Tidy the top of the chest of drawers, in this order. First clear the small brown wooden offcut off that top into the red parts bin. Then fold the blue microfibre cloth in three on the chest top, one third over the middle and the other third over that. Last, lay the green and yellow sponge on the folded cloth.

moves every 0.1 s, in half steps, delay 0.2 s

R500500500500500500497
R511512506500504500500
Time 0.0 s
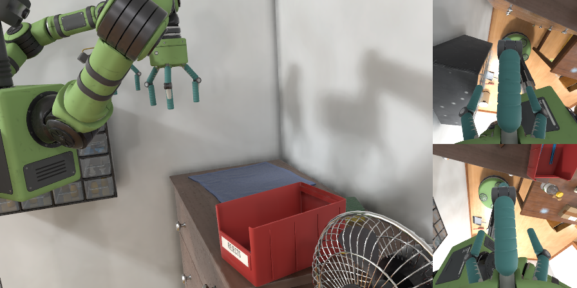C513 R473531475500600500587500450102e469490407 L424527553500600500587500450102e356484561

R525532517500510500494 L500500500
R548558529500518500500
R566582540500524500494
R580596549500530500500e543510540
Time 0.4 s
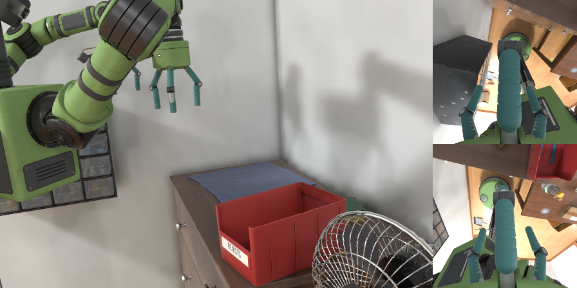C513 R475533477500600500585500448094e470490408 L424527553500600500587500450102e356484561

R586604552500532500495e548510549
R588606553500534500500e549510556
R588608555500534498495e552516562
R586610552500532498500e551520564
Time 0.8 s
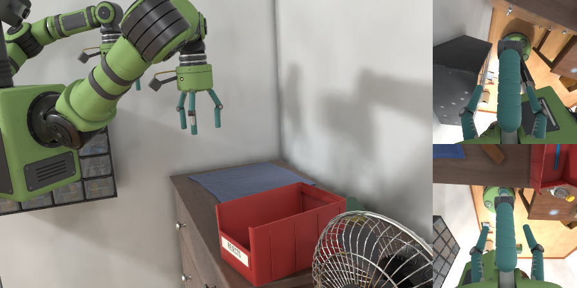C513 R487548484499600500576500435083e476492414 L424527553500600500587500450102e356484561

R584612552500532498500
R575620546502528498500
R560628537502522498500
R540636526502514498500
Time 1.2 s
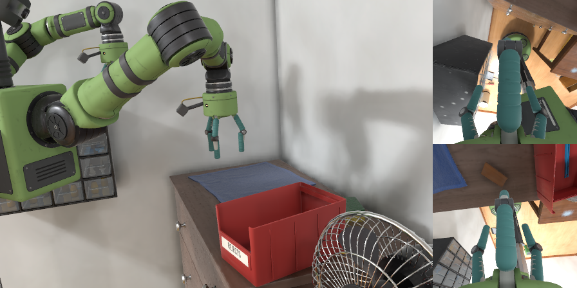C513 R500565492499600499563500423078e485495424 L424527553500600500587500450102e356484561

R524636514502508498497
R509624506
R504600503
R500568500
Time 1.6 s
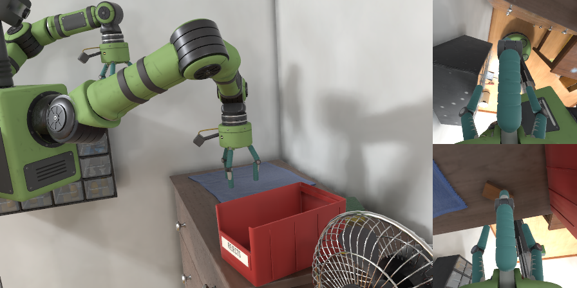C513 R507589496499600499556500417075e493503435 L424527553500600500587500450102e356484561

R500536500
hold
hold
hold
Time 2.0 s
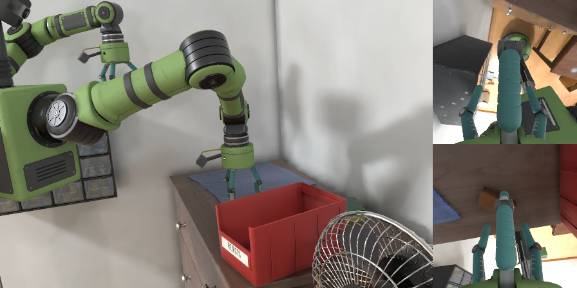C513 R507598496500600500556500417075e495506437 L424527553500600500587500450102e356484561

hold
hold
R502520502
R502538502
R504556503498498500500
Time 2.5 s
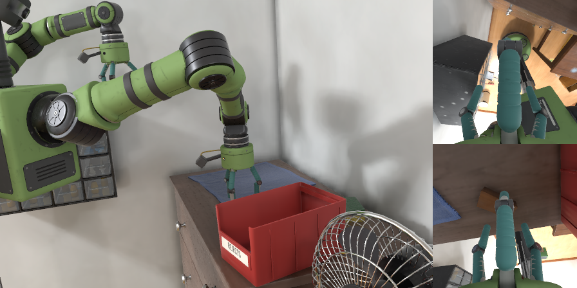C513 R507598496500600500556500417075e495506437 L424527553500600500587500450102e356484561

R504560503
R502556502
R500548500
R500532500
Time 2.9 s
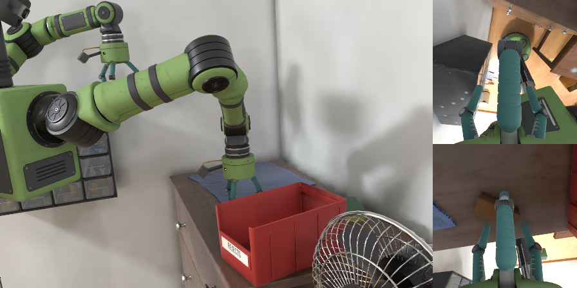C513 R508606497500600499557499418075e496508440 L424527553500600500587500450102e356484561

hold
hold
R500500500502500500460
R500500500502500500460
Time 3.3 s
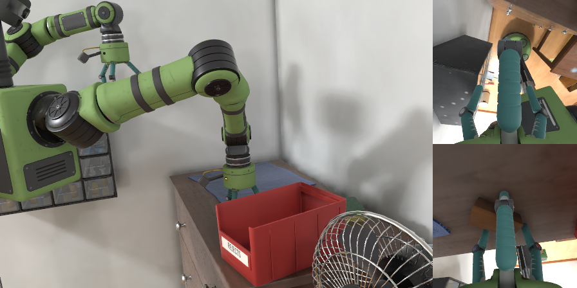C513 R508611497500600499557499418075e497511443 L424527553500600500587500450102e356484561

R498500500500500500460
R500500500500500500460
R500500500500500500490
R500500500500500500490
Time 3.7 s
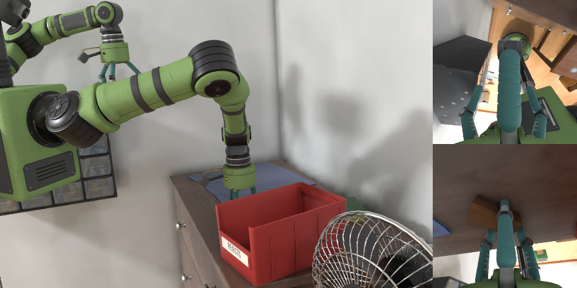C513 R508611497500600500557500418044e497511443 L424527553500600500587500450102e356484561

R500500500500500500490
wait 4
R501472496
R503440492
R506400489e479466449
R507372485
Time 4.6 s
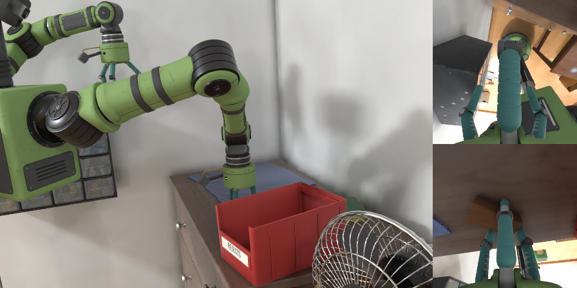C513 R508609497500600500557500418044e497511443 L424527553500600500587500450102e356484561

R508356479
R512352470
R521364449e459460436
R536384423e454464431
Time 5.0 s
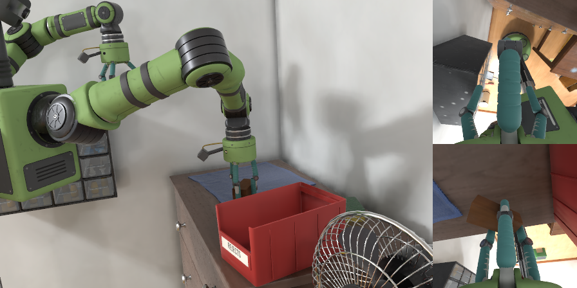C513 R509590494500600501557500418044e493505434 L424527553500600500587500450102e356484561

R549416397e450472426
R559448377e450480428
R564476363e451484434
R568492360
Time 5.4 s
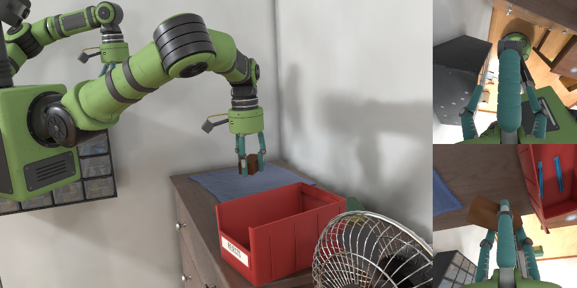C513 R515572483500600501557500418044e486499422 L424527553500600500587500450102e356484561

R568508362
R564524371
R549558399
R533588431
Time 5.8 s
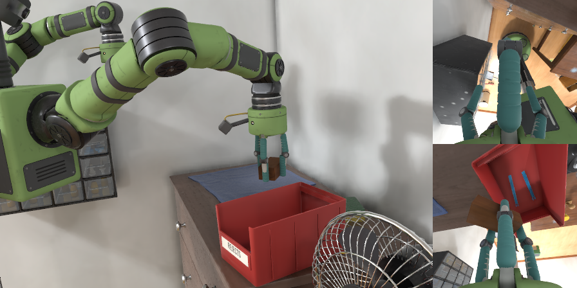C513 R525571462500600501557501418044e479498412 L424527553500600500587500450102e356484561

R517612464
R509622485
R503624494
R500622498
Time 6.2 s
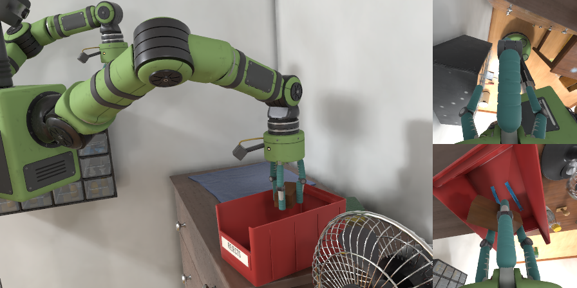C513 R530584451500600500557500418044e479502409 L424527553500600500587500450102e356484561

R498608498
R498586498
R500554500
hold
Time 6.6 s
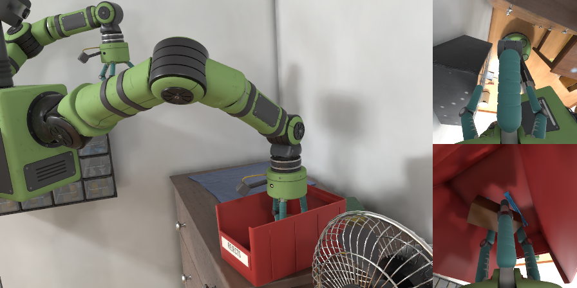C513 R530603450500600500557500418044e484509412 L424527553500600500587500450102e356484561

R500508500
hold
hold
hold
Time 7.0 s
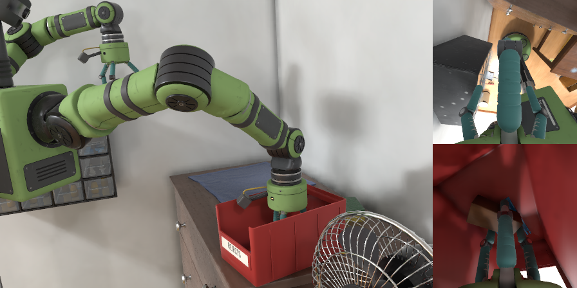C513 R530608450500600500557500418044e486512413 L424527553500600500587500450102e356484561

R500500500500500500513
hold
hold
hold
R500486500
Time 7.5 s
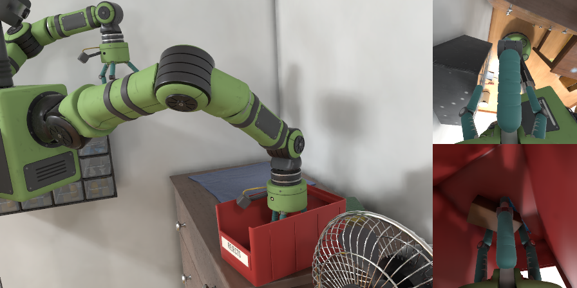C513 R530608450500600500557500418057e486512413 L424527553500600500587500450102e356484561

R500460500
R500424500
R500390500
R500368502
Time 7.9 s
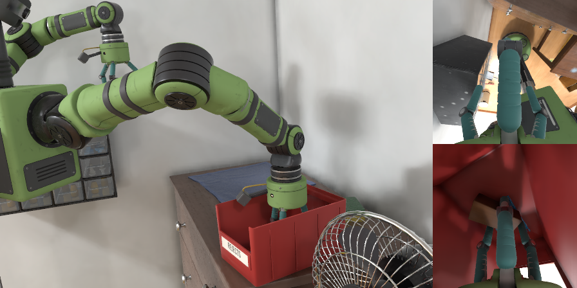C513 R531605450500600500557500418057e485511412 L424527553500600500587500450102e356484561

R500356502
R491362515504496503496
R481378539507486507500e483482491
R467410567512476512492e506524491
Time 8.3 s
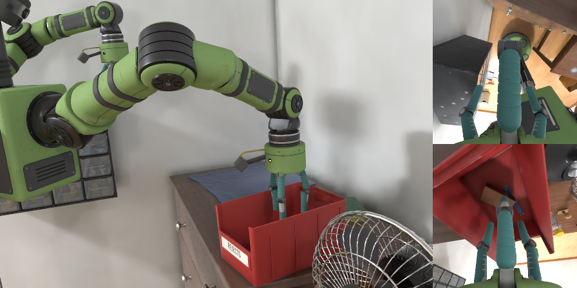C513 R530585450500600500557500418057e480503410 L424527553500600500587500450102e356484561

R457448592515466517500e529568495
R450480609519462520496e545588508
R446500620519460520500e554590526
R445512626517464519500
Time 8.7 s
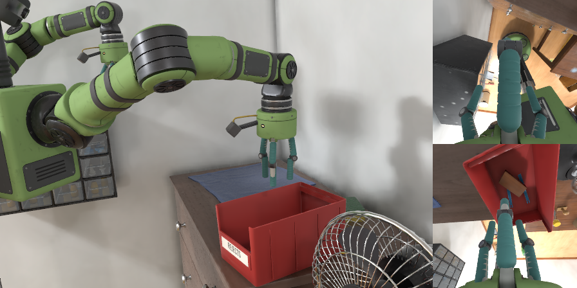C513 R524570463492599507569510428045e481508408 L424527553500600500587500450102e356484561

R441524632516470515500
R440534631510478510500
R440546629
R443552626504494503497
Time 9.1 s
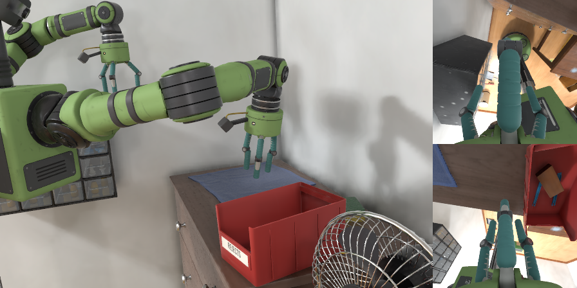C513 R517572480483598512578521442045e488518413 L424527553500600500587500450102e356484561

R445556626
R446556626
R445556626
R445558626
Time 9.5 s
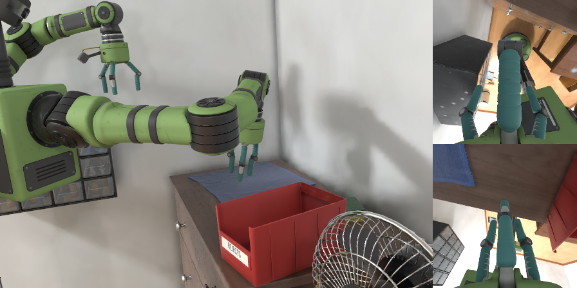C513 R506582503480597513580524445042e497539430 L424527553500600500587500450102e356484561

R443558624
R449568613
R460582588
R471590558
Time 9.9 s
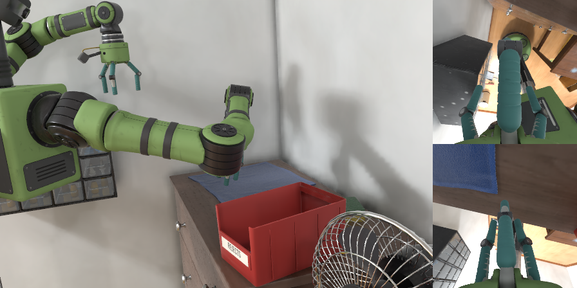C513 R499590520480597513580524445042e498550444 L424527553500600500587500450102e356484561

R484586530
R492566511
R497538504
hold
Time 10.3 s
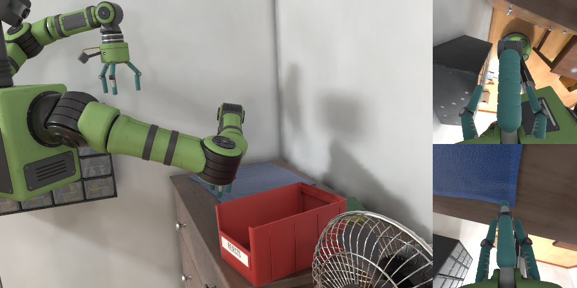C513 R494603530480597513580524445042e496559454 L424527553500600500587500450102e356484561

R500504500
hold
hold
hold
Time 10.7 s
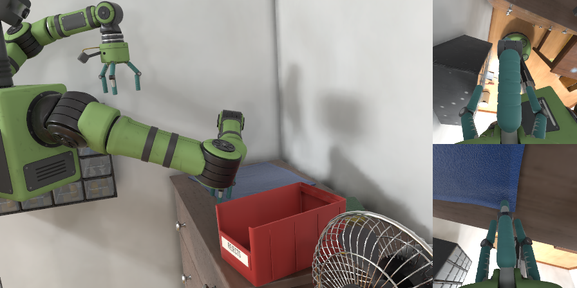C513 R494607530480597514580524445042e495560454 L424527553500600500587500450102e356484561

R498504500
R496508499
R496514499
R494514499
R496514497
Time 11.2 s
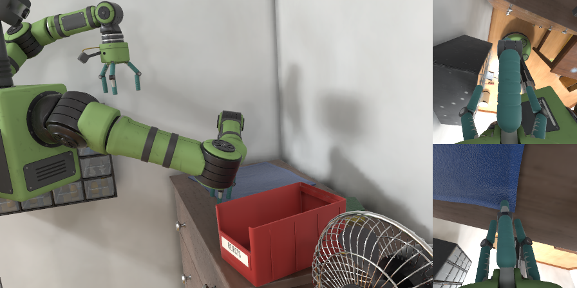C513 R493607530480597514580524445042e495560454 L424527553500600500587500450102e356484561

R498514500
R500512500
R500512500
R500500500
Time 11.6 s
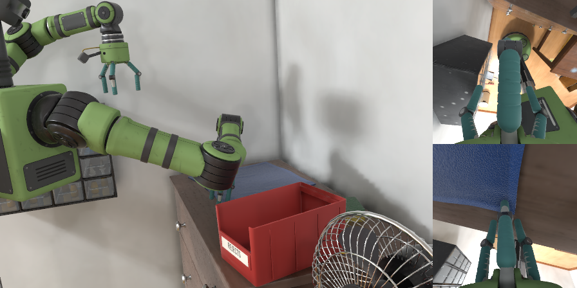C513 R493609530480597514580524445042e495561453 L424527553500600500587500450102e356484561

hold
hold
hold
hold
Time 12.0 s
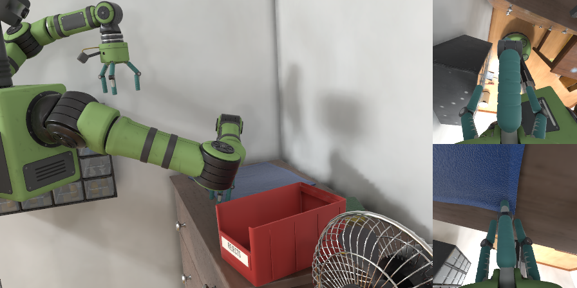C513 R493609530481597514580524445042e495561453 L424527553500600500587500450102e356484561

hold
R504504501
R508506503500500502490
R511506504
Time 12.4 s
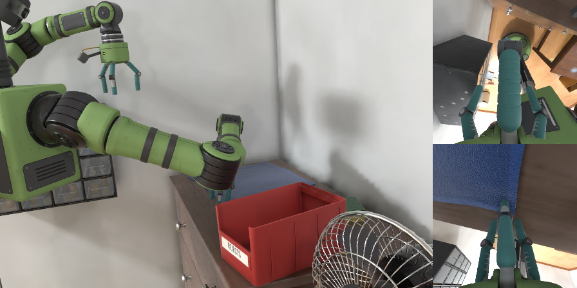C513 R493609530480597514580524445042e495561453 L424527553500600500587500450102e356484561

R513506504500500500481
R513508504
R513508504500500500488
R515508505
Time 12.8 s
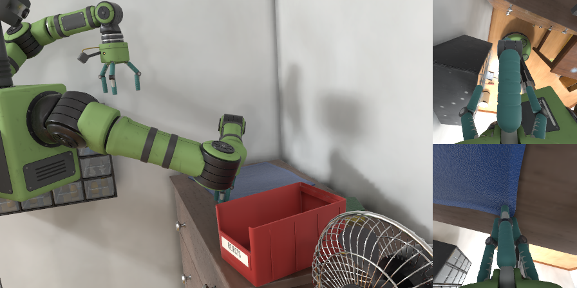C513 R495609531480597514580524445021e495561454 L424527553500600500587500450102e356484561

R513506506500500502494
R511506504498500500495
hold
hold
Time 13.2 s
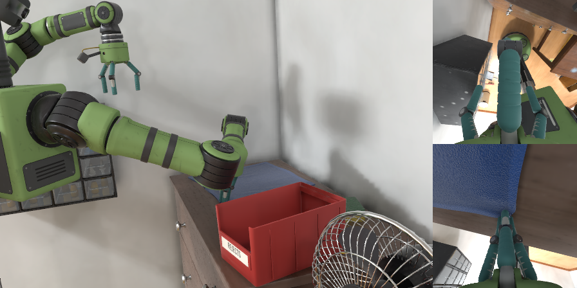C513 R497610531480597514580525445005e495561455 L424527553500600500587500450102e356484561

hold
R502504500500500500490
hold
hold
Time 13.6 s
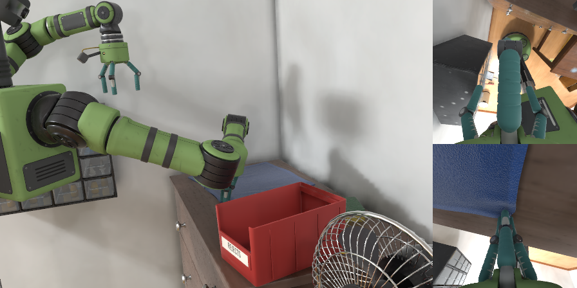C513 R497610532480597514580524445004e495561456 L424527553500600500587500450102e356484561

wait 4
R519474516494500501500
R538446535487500502500
R554436563479500502500
R556446583475500502500e487446650
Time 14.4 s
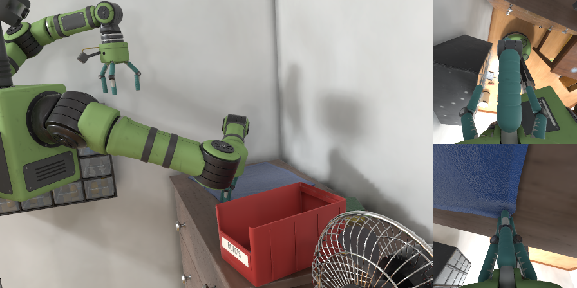C513 R497610532480597513580524445004e495561456 L424527553500600500587500450102e356484561

R549464590478500498500e476440654
R539474588483500495500
R531482585487500494500
R519488587494502489500
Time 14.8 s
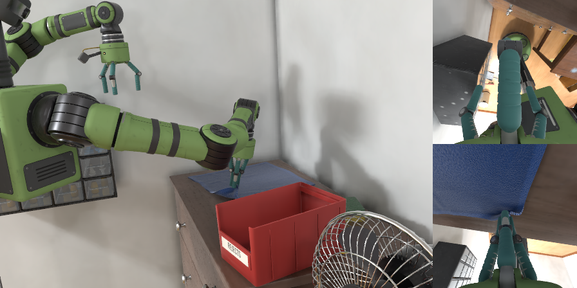C513 R507601545479598501580518443004e492552483 L424527553500600500587500450102e356484561

R507494597506502479500
R492498600513502472500
R480504598516502470500
R413506588503502484500
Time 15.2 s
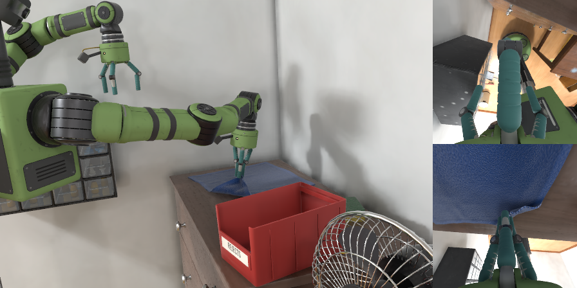C513 R510599559485599498580511442004e484545500 L424527553500600500587500450102e356484561

R307508577480502509500
R275520553470500521500
R338544521
R432554496488500508500
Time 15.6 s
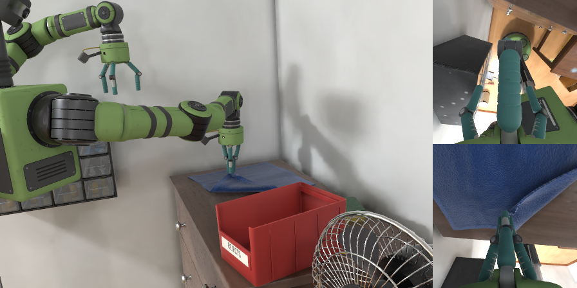C513 R499599571493600501581506441004e478545506 L425527553500600500587500450102e356484561

R492544486
hold
hold
hold
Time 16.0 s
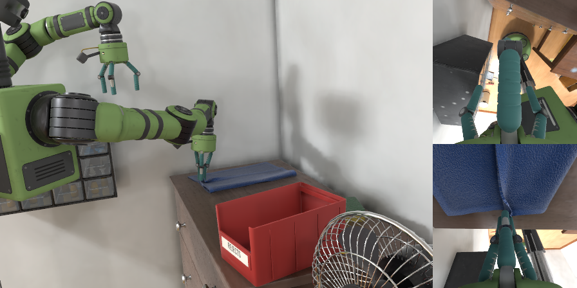C513 R479606574486598490580505441004e471549511 L424527554500600500587500450102e356484561

R498500502
hold
hold
R502500498500500502540
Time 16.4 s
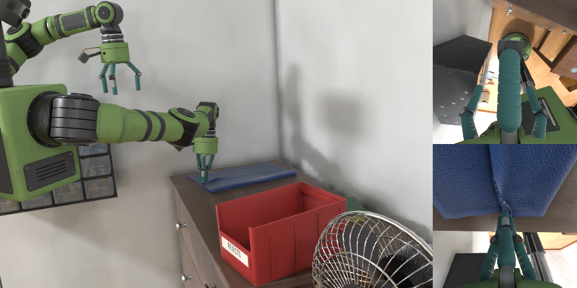C513 R479607573486598490580506441004e471550511 L424527553500600500587500450102e356484561

R500500498500500502540
R498500500500500500540
R498500502500500500529
hold
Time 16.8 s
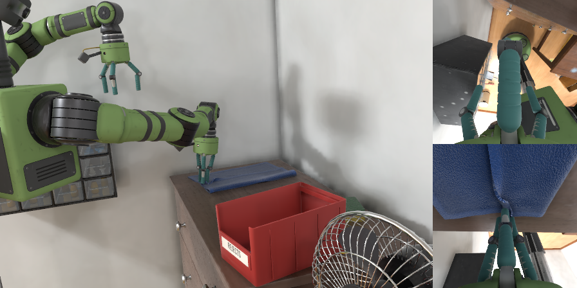C513 R480607573485598490580506441021e471549511 L425527553500600500587500450102e356484561

hold
hold
R502484500
R502458502
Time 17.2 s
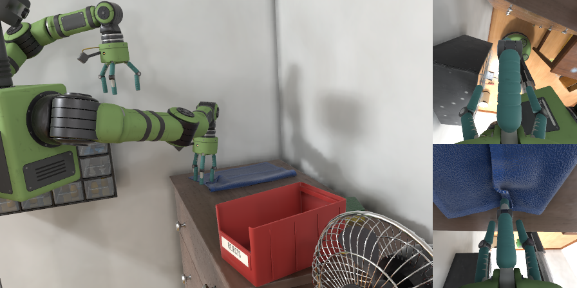C513 R479607573485598490580506441050e471549511 L424527553500600500587500450102e356484561

R499436514503496494500
R492428533510488488497
R482444552516480479500
R473470568521474473496
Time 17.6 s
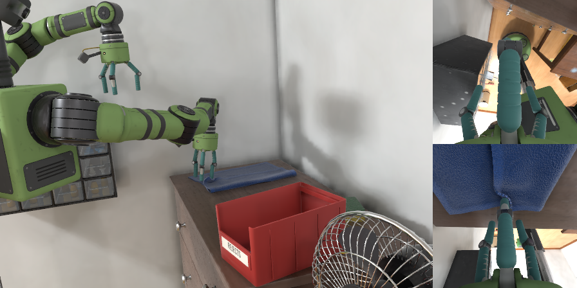C513 R480602574485598491580506441050e472547511 L424527553500600500587500450102e356484561

R468494577524472470500e467502524
R467506581524470468500
R467510583526470468500
R469510582526470466497
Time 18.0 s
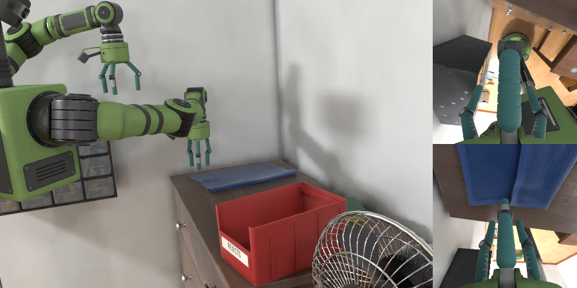C513 R476595583499600499587501451046e469544514 L424527553500600500587500450102e356484561

R469516580526472468500
R472526576524474470500
R479538561518480477500
R489550541513486486500
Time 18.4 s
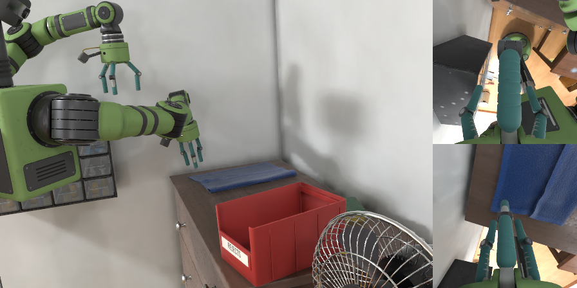C513 R471597596516598514593490466043e462545518 L424527553500600500587500450102e356484561

R498544520
R503530507
hold
hold
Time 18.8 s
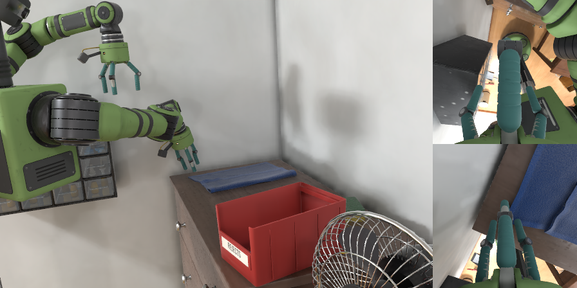C513 R469605604524594524595483474043e457548520 L424527553500600500587500450102e356484561

hold
hold
R498502500
R496504499
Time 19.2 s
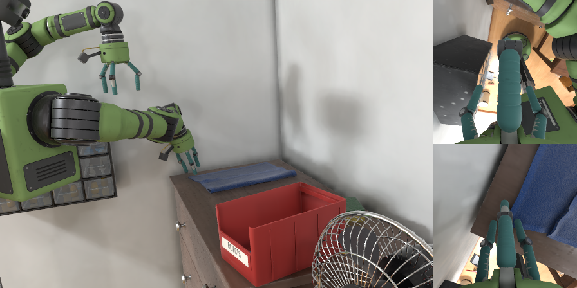C513 R469605604523594525595483474043e457549520 L424527553500600500587500450102e356484561

R494508499
R492510499
R490512498
R490514498
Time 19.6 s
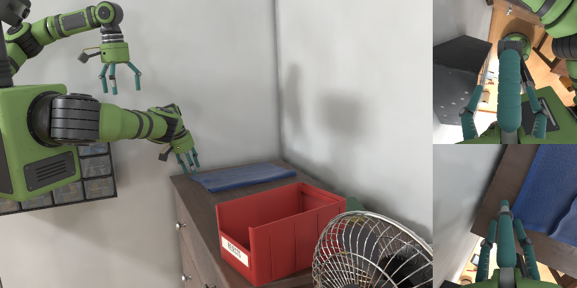C513 R468606604523594525595483474043e457549520 L424527553500600500587500450102e356484561

R494514499
R498514500
R500512500
R500512500
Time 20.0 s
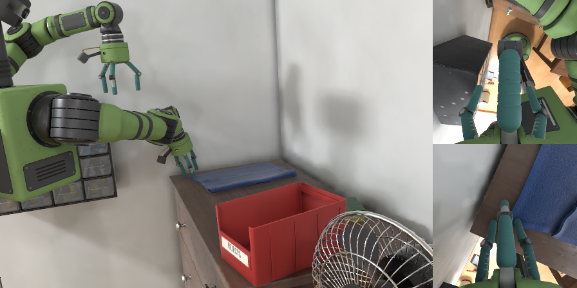C513 R467608604523594525595483474043e456550520 L424527553500600500587500450102e356484561

R500512500
R500500500
hold
hold
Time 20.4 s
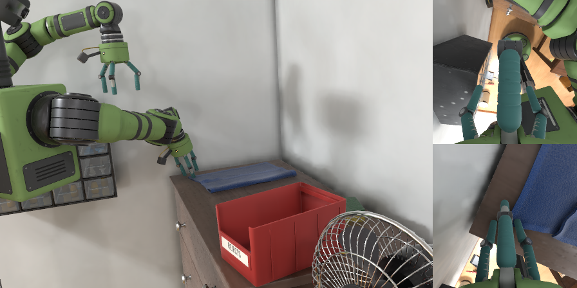C513 R467609604524594525595483474043e456550520 L424527553500600500587500450102e356484561

hold
hold
hold
R501504496
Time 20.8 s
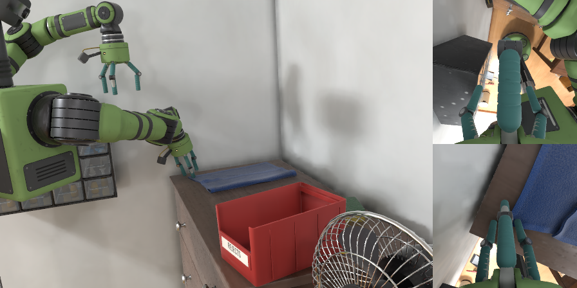C513 R467609604524594524595483474043e456550520 L424527553500600500587500450102e356484561

R501506492500500500489
R502508488
R503508486500500500482
R503508486
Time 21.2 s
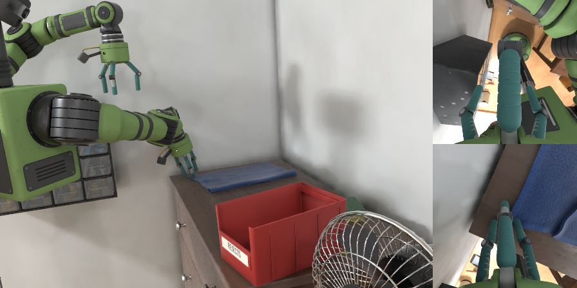C513 R467609603524594524595483474033e457550520 L424527553500600500587500450102e356484561

R504508487500500500488
R504508487
R504506489500500500494
R502506490500500500495
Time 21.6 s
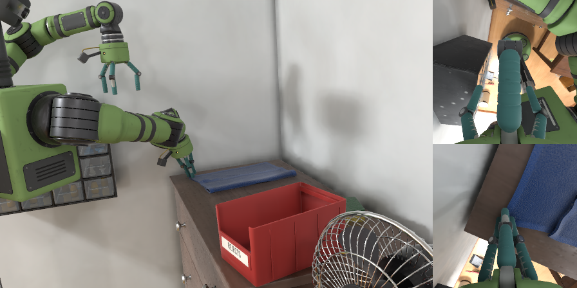C513 R468610601524594525595483474011e461552517 L424527553500600500587500450102e356484561

R501504494
hold
hold
hold
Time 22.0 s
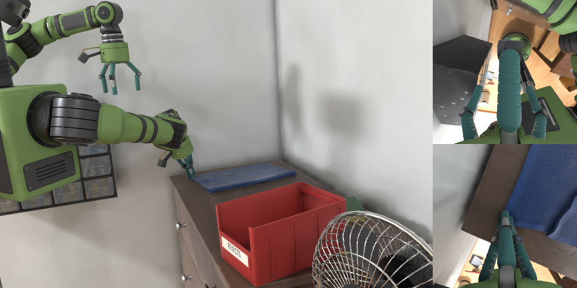C513 R468610600524594525595483474003e462553516 L424527553500600500587500450102e356484561

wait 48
R523474494503502505500
R549446489508502510500
R587422479514502515500
R613418472517500517500
R626436456519500518500
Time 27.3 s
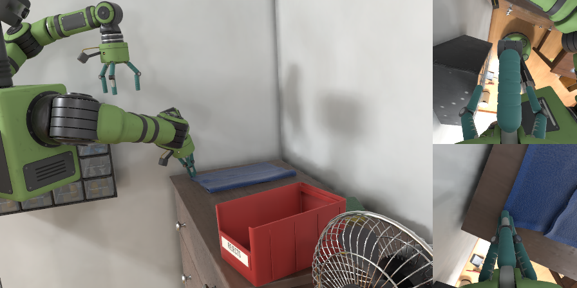C513 R470607599522594526595485473003e465552514 L424527553500600500587500450102e356484561

R626458442521500518500
R609480426521500520500
R591492415521500520500e574528381
R565500410521500520500
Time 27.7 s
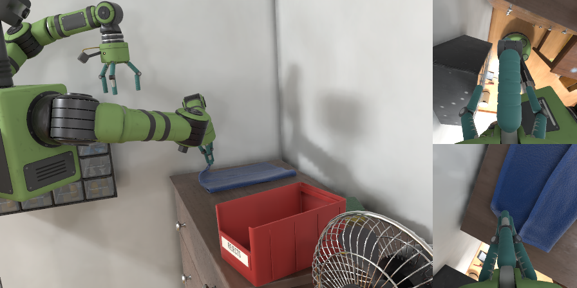C513 R488596593514593535596497472003e479549503 L424527553500600500587500450102e356484561

R539504408519500518500
R486506398514500513500
R435504389509500508500
R392502377
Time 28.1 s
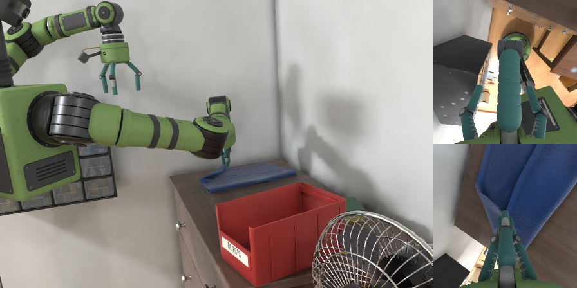C513 R501596579504589546595510472003e490554484 L424527553500600500587500450102e356484561

R375502372502500502500
R383510383502500502500
R429540434
R480566488
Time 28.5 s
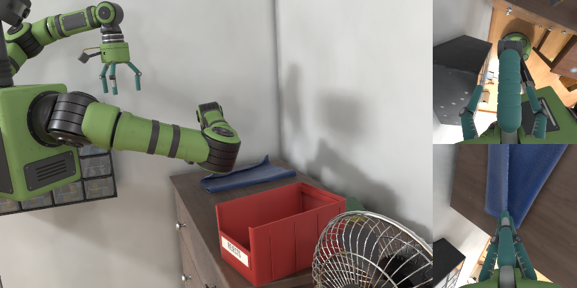C513 R486596558501587550595514473003e496556459 L424527553500600500587500450102e356484561

R509564518
hold
hold
hold
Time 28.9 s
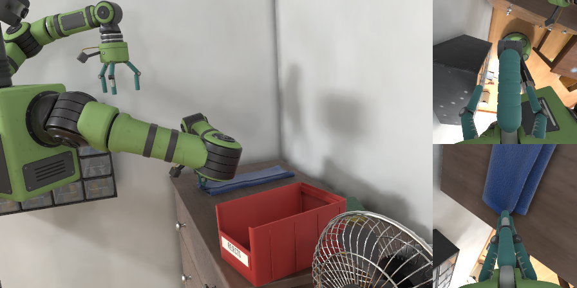C513 R481603554500586550595516473003e496558457 L424527553500600500587500450102e356484561

hold
hold
hold
R502502502
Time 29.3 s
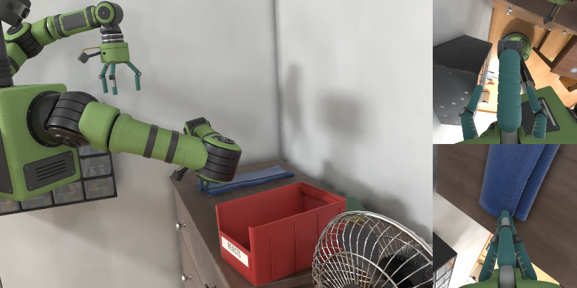C513 R482605555500587550595516473003e495559458 L424527553500600500587500450102e356484561

R501500504
R502500502
hold
hold
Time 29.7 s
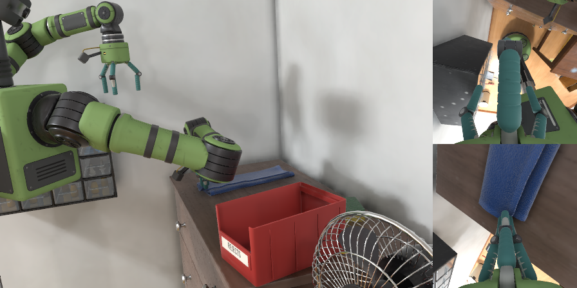C513 R482605555500587550595516473003e495559458 L424527553500600500587500450102e356484561

hold
R500500500500500500540
R500500500500500500540
R500500500500500500540
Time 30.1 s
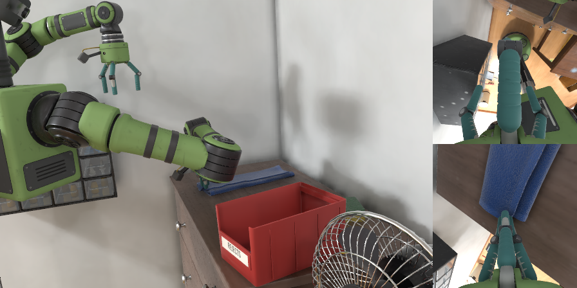C513 R482605555500587550595516473007e495559458 L424527553500600500587500450102e356484561

R500500500500500500523
hold
hold
R500494500
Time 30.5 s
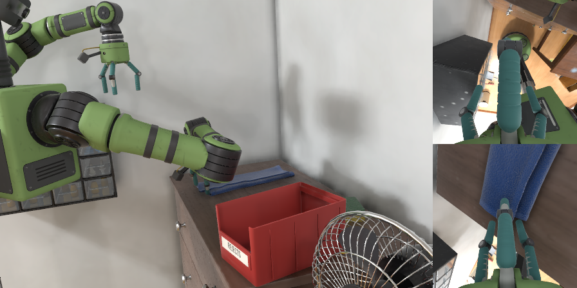C513 R482605555500587550595516473049e495559458 L424527553500600500587500450102e356484561

R501470496
R508442489500502500505
R531426473498514502500
R559430456497526506506
R586452442495538507500
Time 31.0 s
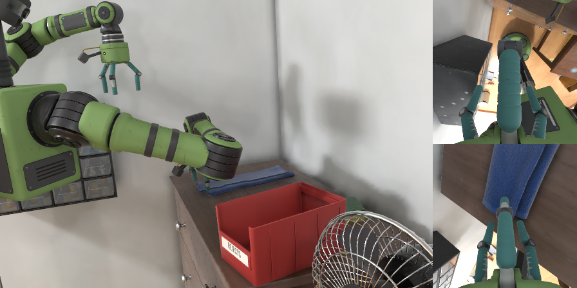C513 R482600554500587550595516472054e496557458 L424527553500600500587500450102e356484561

R601474435494546509506
R610490433494550509500
R614496431492552509506
R614498431492552509500
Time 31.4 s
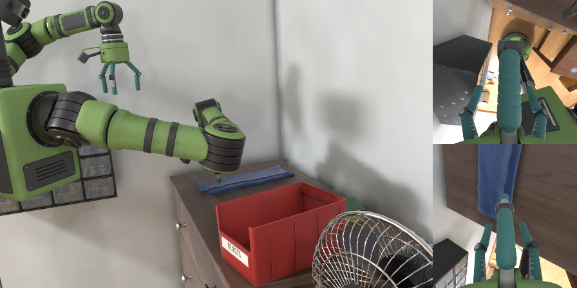C513 R495592546507588547587518453066e498551451 L424527553500600500587500450102e356484561

R612498431492552509506
R612498431494552509500
R612498431495552507506
R612498431495550507500
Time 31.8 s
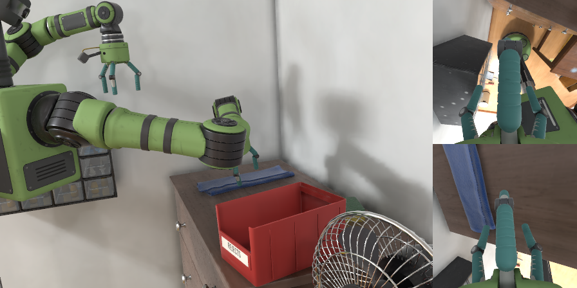C513 R513592535515590540569520430078e498547443 L424527553500600500587500450102e356484561

R612498431493550507505
R610498431492552509500
R610498431492552509506
R610498433492552509500
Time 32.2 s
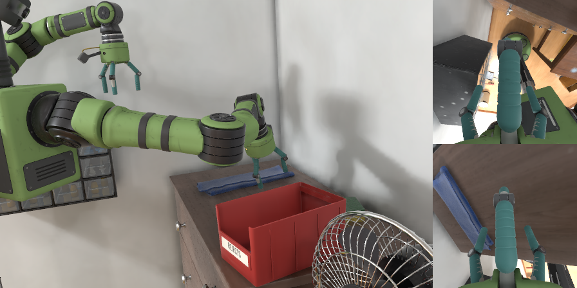C513 R531592524521592532546520413089e498544439 L424527553500600500587500450102e356484561

R610498431493550507506
R613500429493550507500
R617500428495546507500
R619508426495536505500
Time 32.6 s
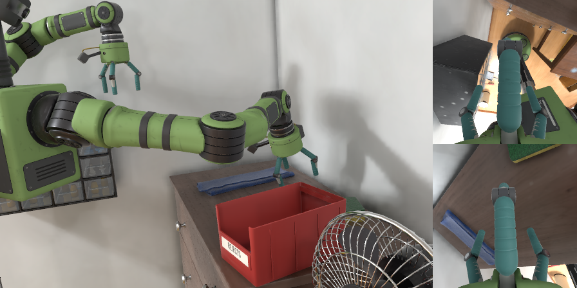C513 R551591512524595521515518403101e499543441 L424527553500600500587500450102e356484561

R615512429498522502500
R597514438498512500500
R574512452
R544508471
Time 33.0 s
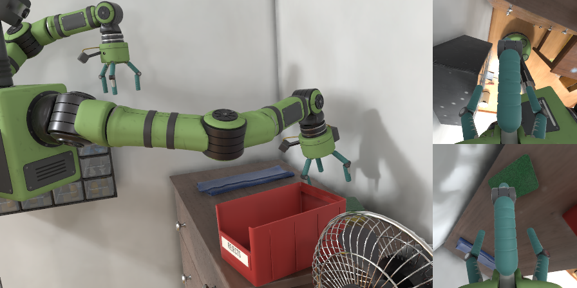C513 R567592502524596516499516401101e500544447 L424527553500600500587500450102e356484561

R523504486
hold
hold
hold
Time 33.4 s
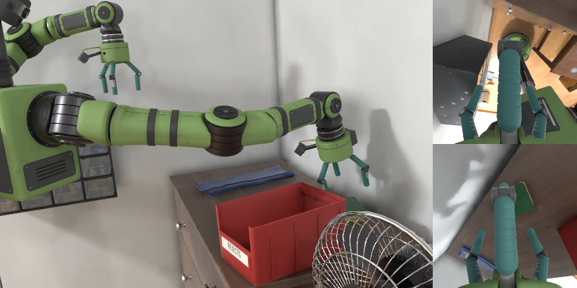C513 R575594496525596515498516401101e500543454 L424527553500600500587500450102e356484561

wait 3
R498500500
hold
hold
R500500498
hold
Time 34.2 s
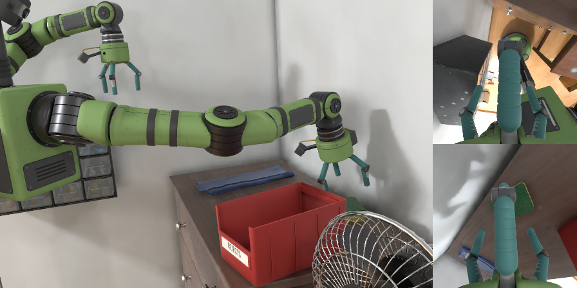C513 R575594497525596515498516401101e500543453 L424527553500600500587500450102e356484561

hold
R500502500
R504520503500502502500
R507540505
R511560508500502502500
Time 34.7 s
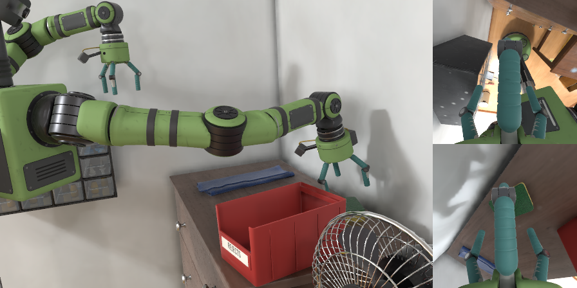C513 R575594496525596515498516401101e500543453 L424527553500600500587500450102e356484561

R511566508500502502500
R511562508
R507552505
R506534503
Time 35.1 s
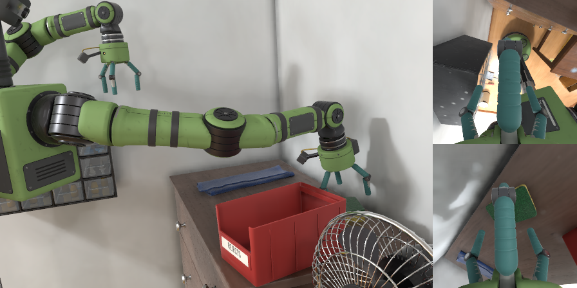C513 R576603497524596514496516401101e499545461 L424527553500600500587500450102e356484561

R502518500
hold
R500502500500500498460
R500500500500500500460
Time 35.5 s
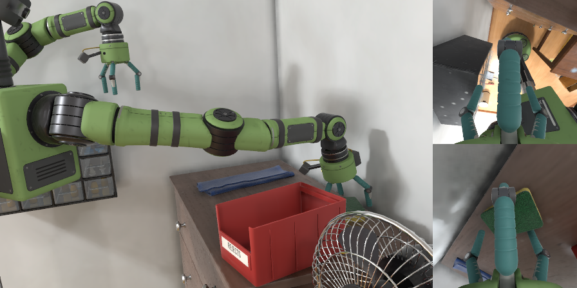C513 R577608498524596514496516401101e498546465 L424527553500600500587500450102e356484561

R500500500500500500460
R500500500500500500471
R500502500
hold
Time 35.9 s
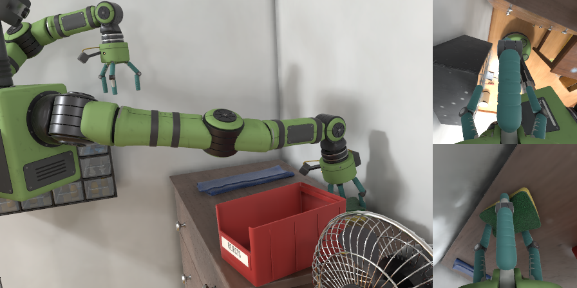C513 R577608498524596514496516401063e498546465 L424527553500600500587500450102e356484561

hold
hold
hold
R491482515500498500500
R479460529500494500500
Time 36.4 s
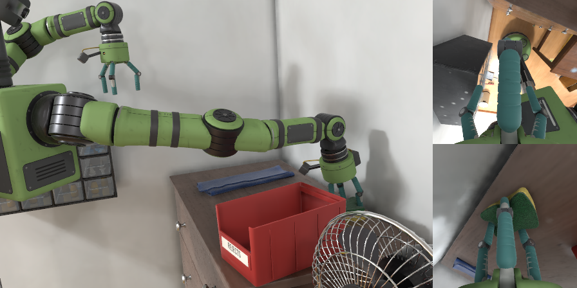C513 R577608498524596514496516401053e499546464 L424527553500600500587500450102e356484561

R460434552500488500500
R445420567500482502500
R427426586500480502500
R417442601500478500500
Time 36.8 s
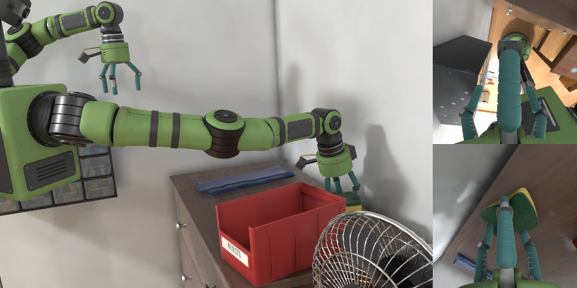C513 R575603502524596515499516401057e499546460 L425527553500600500587500450102e356484561

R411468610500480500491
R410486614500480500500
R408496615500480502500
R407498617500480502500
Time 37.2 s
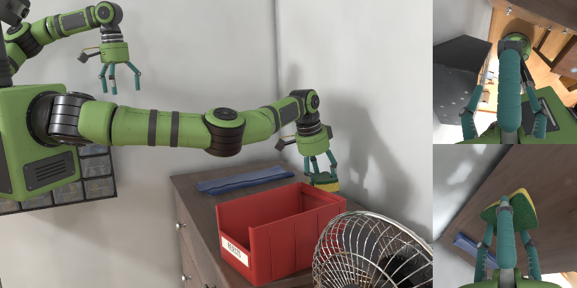C513 R561592518522596518511515402058e499545459 L424527553500600500587500450102e356484561

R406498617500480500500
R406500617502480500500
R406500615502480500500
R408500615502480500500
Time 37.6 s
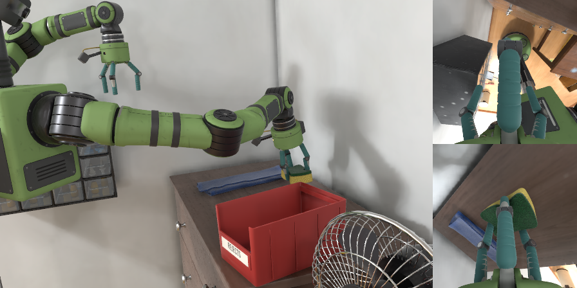C513 R548592535520596519520515403052e498546466 L424527553500600500587500450102e356484561

R407498617500480500500
R408502615500480500496e465508589
R411508612500482500509
R414518604500484500500
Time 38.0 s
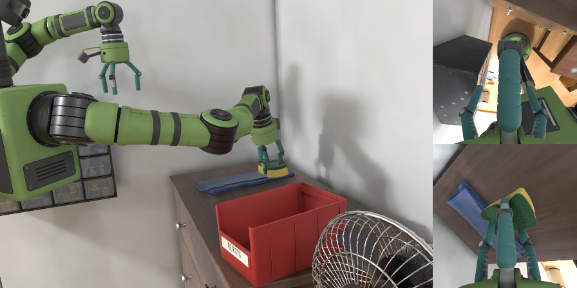C513 R533592553518596522531516406051e495547477 L424527553500600500587500450102e356484561

R429534587500488500500
R443548569
R460554550
R471552535
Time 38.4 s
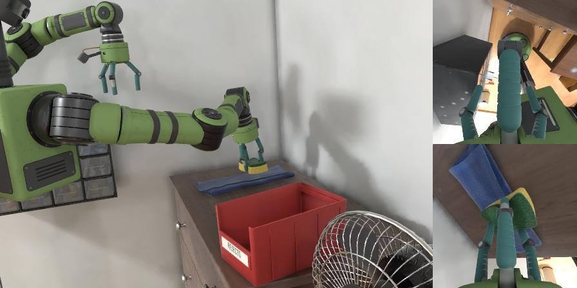C513 R518595571515596523540515410052e487549493 L424527553500600500587500450102e356484561

R482536523
hold
R497508504
hold
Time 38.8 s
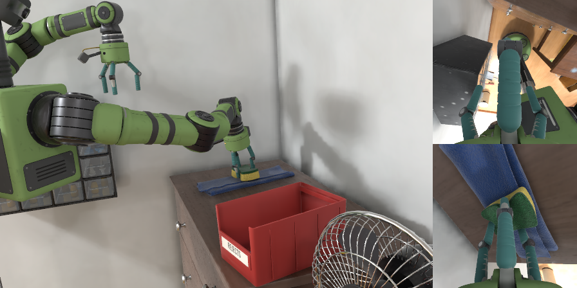C513 R514602577515596523541515410052e484551497 L424527553500600500587500450102e356484561

hold
hold
hold
R500502500500500500540
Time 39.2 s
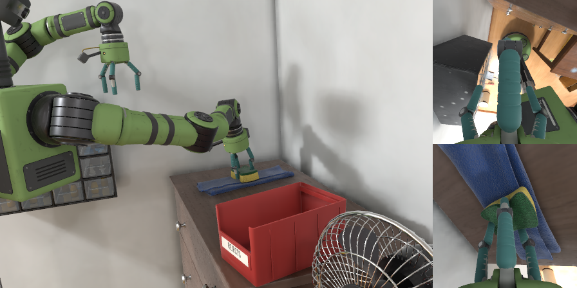C513 R513603577515596524541516410053e483551497 L424527553500600500587500450102e356484561

R500500500500500500540
R500500500500500500540
R500500500500500500525
hold
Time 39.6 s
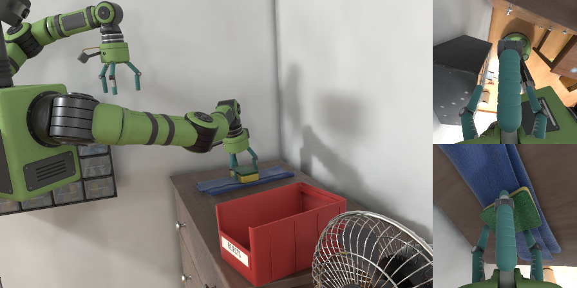C513 R513604577515596523541516410089e483551497 L424527553500600500587500450102e356484561

hold
R500496500
R498478498
R497454495
R494428491
R491412482
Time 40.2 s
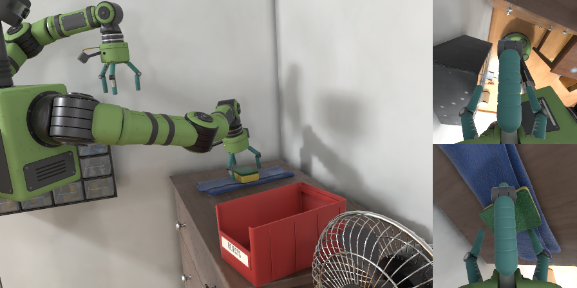C513 R513603577515596523541515410102e484551497 L424527553500600500587500450102e356484561

R481404470
R471402458
R461404444
R453408433e532488447
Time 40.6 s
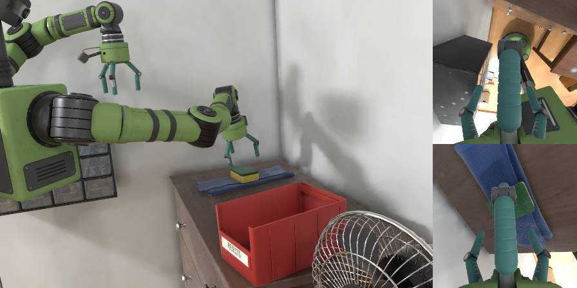C513 R511589574515596524541516410102e488546493 L424527553500600500587500450102e356484561

R450414428
R450422430
R458436441e521478461
R467450455e518470467
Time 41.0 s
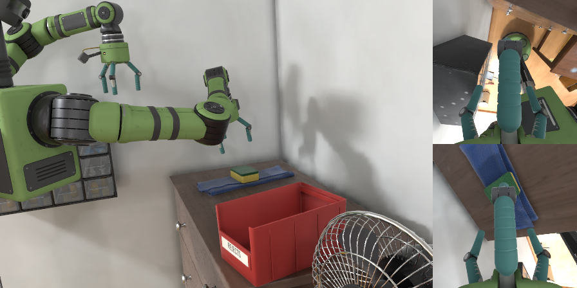C513 R504574564516596524541516410102e493544484 L424527553500600500587500450102e356484561

R481470472e512476478
hold
hold
hold
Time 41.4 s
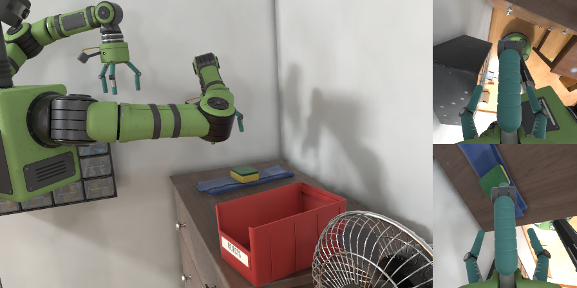C513 R499566558516596524541516410102e495541480 L424527553500600500587500450102e356484561

hold
hold
hold
hold
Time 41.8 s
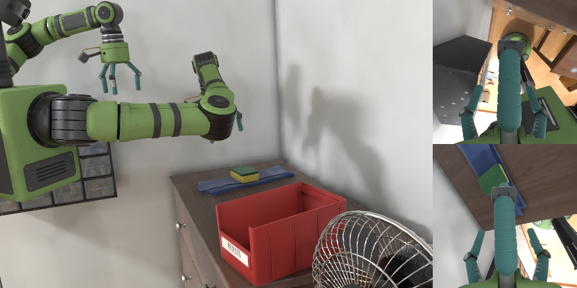C513 R499566557515596524541516410102e495540480 L424527553500600500587500450102e356484561

hold
hold
hold
hold
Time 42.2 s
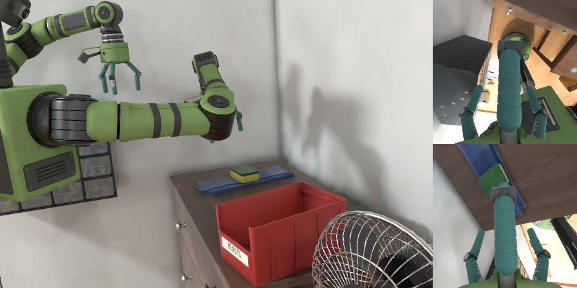C513 R499566557515596524541516410102e495540480 L424527553500600500587500450102e356484561

hold
hold
hold
hold
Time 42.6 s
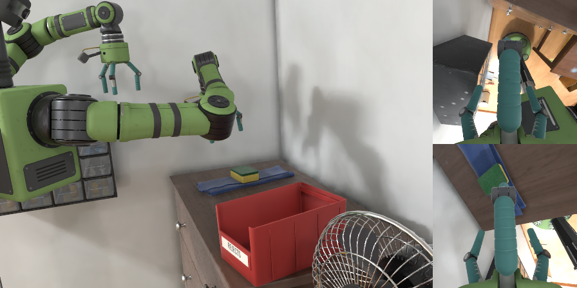C513 R499566557515596524541516410102e495540480 L424527553500600500587500450102e356484561

done
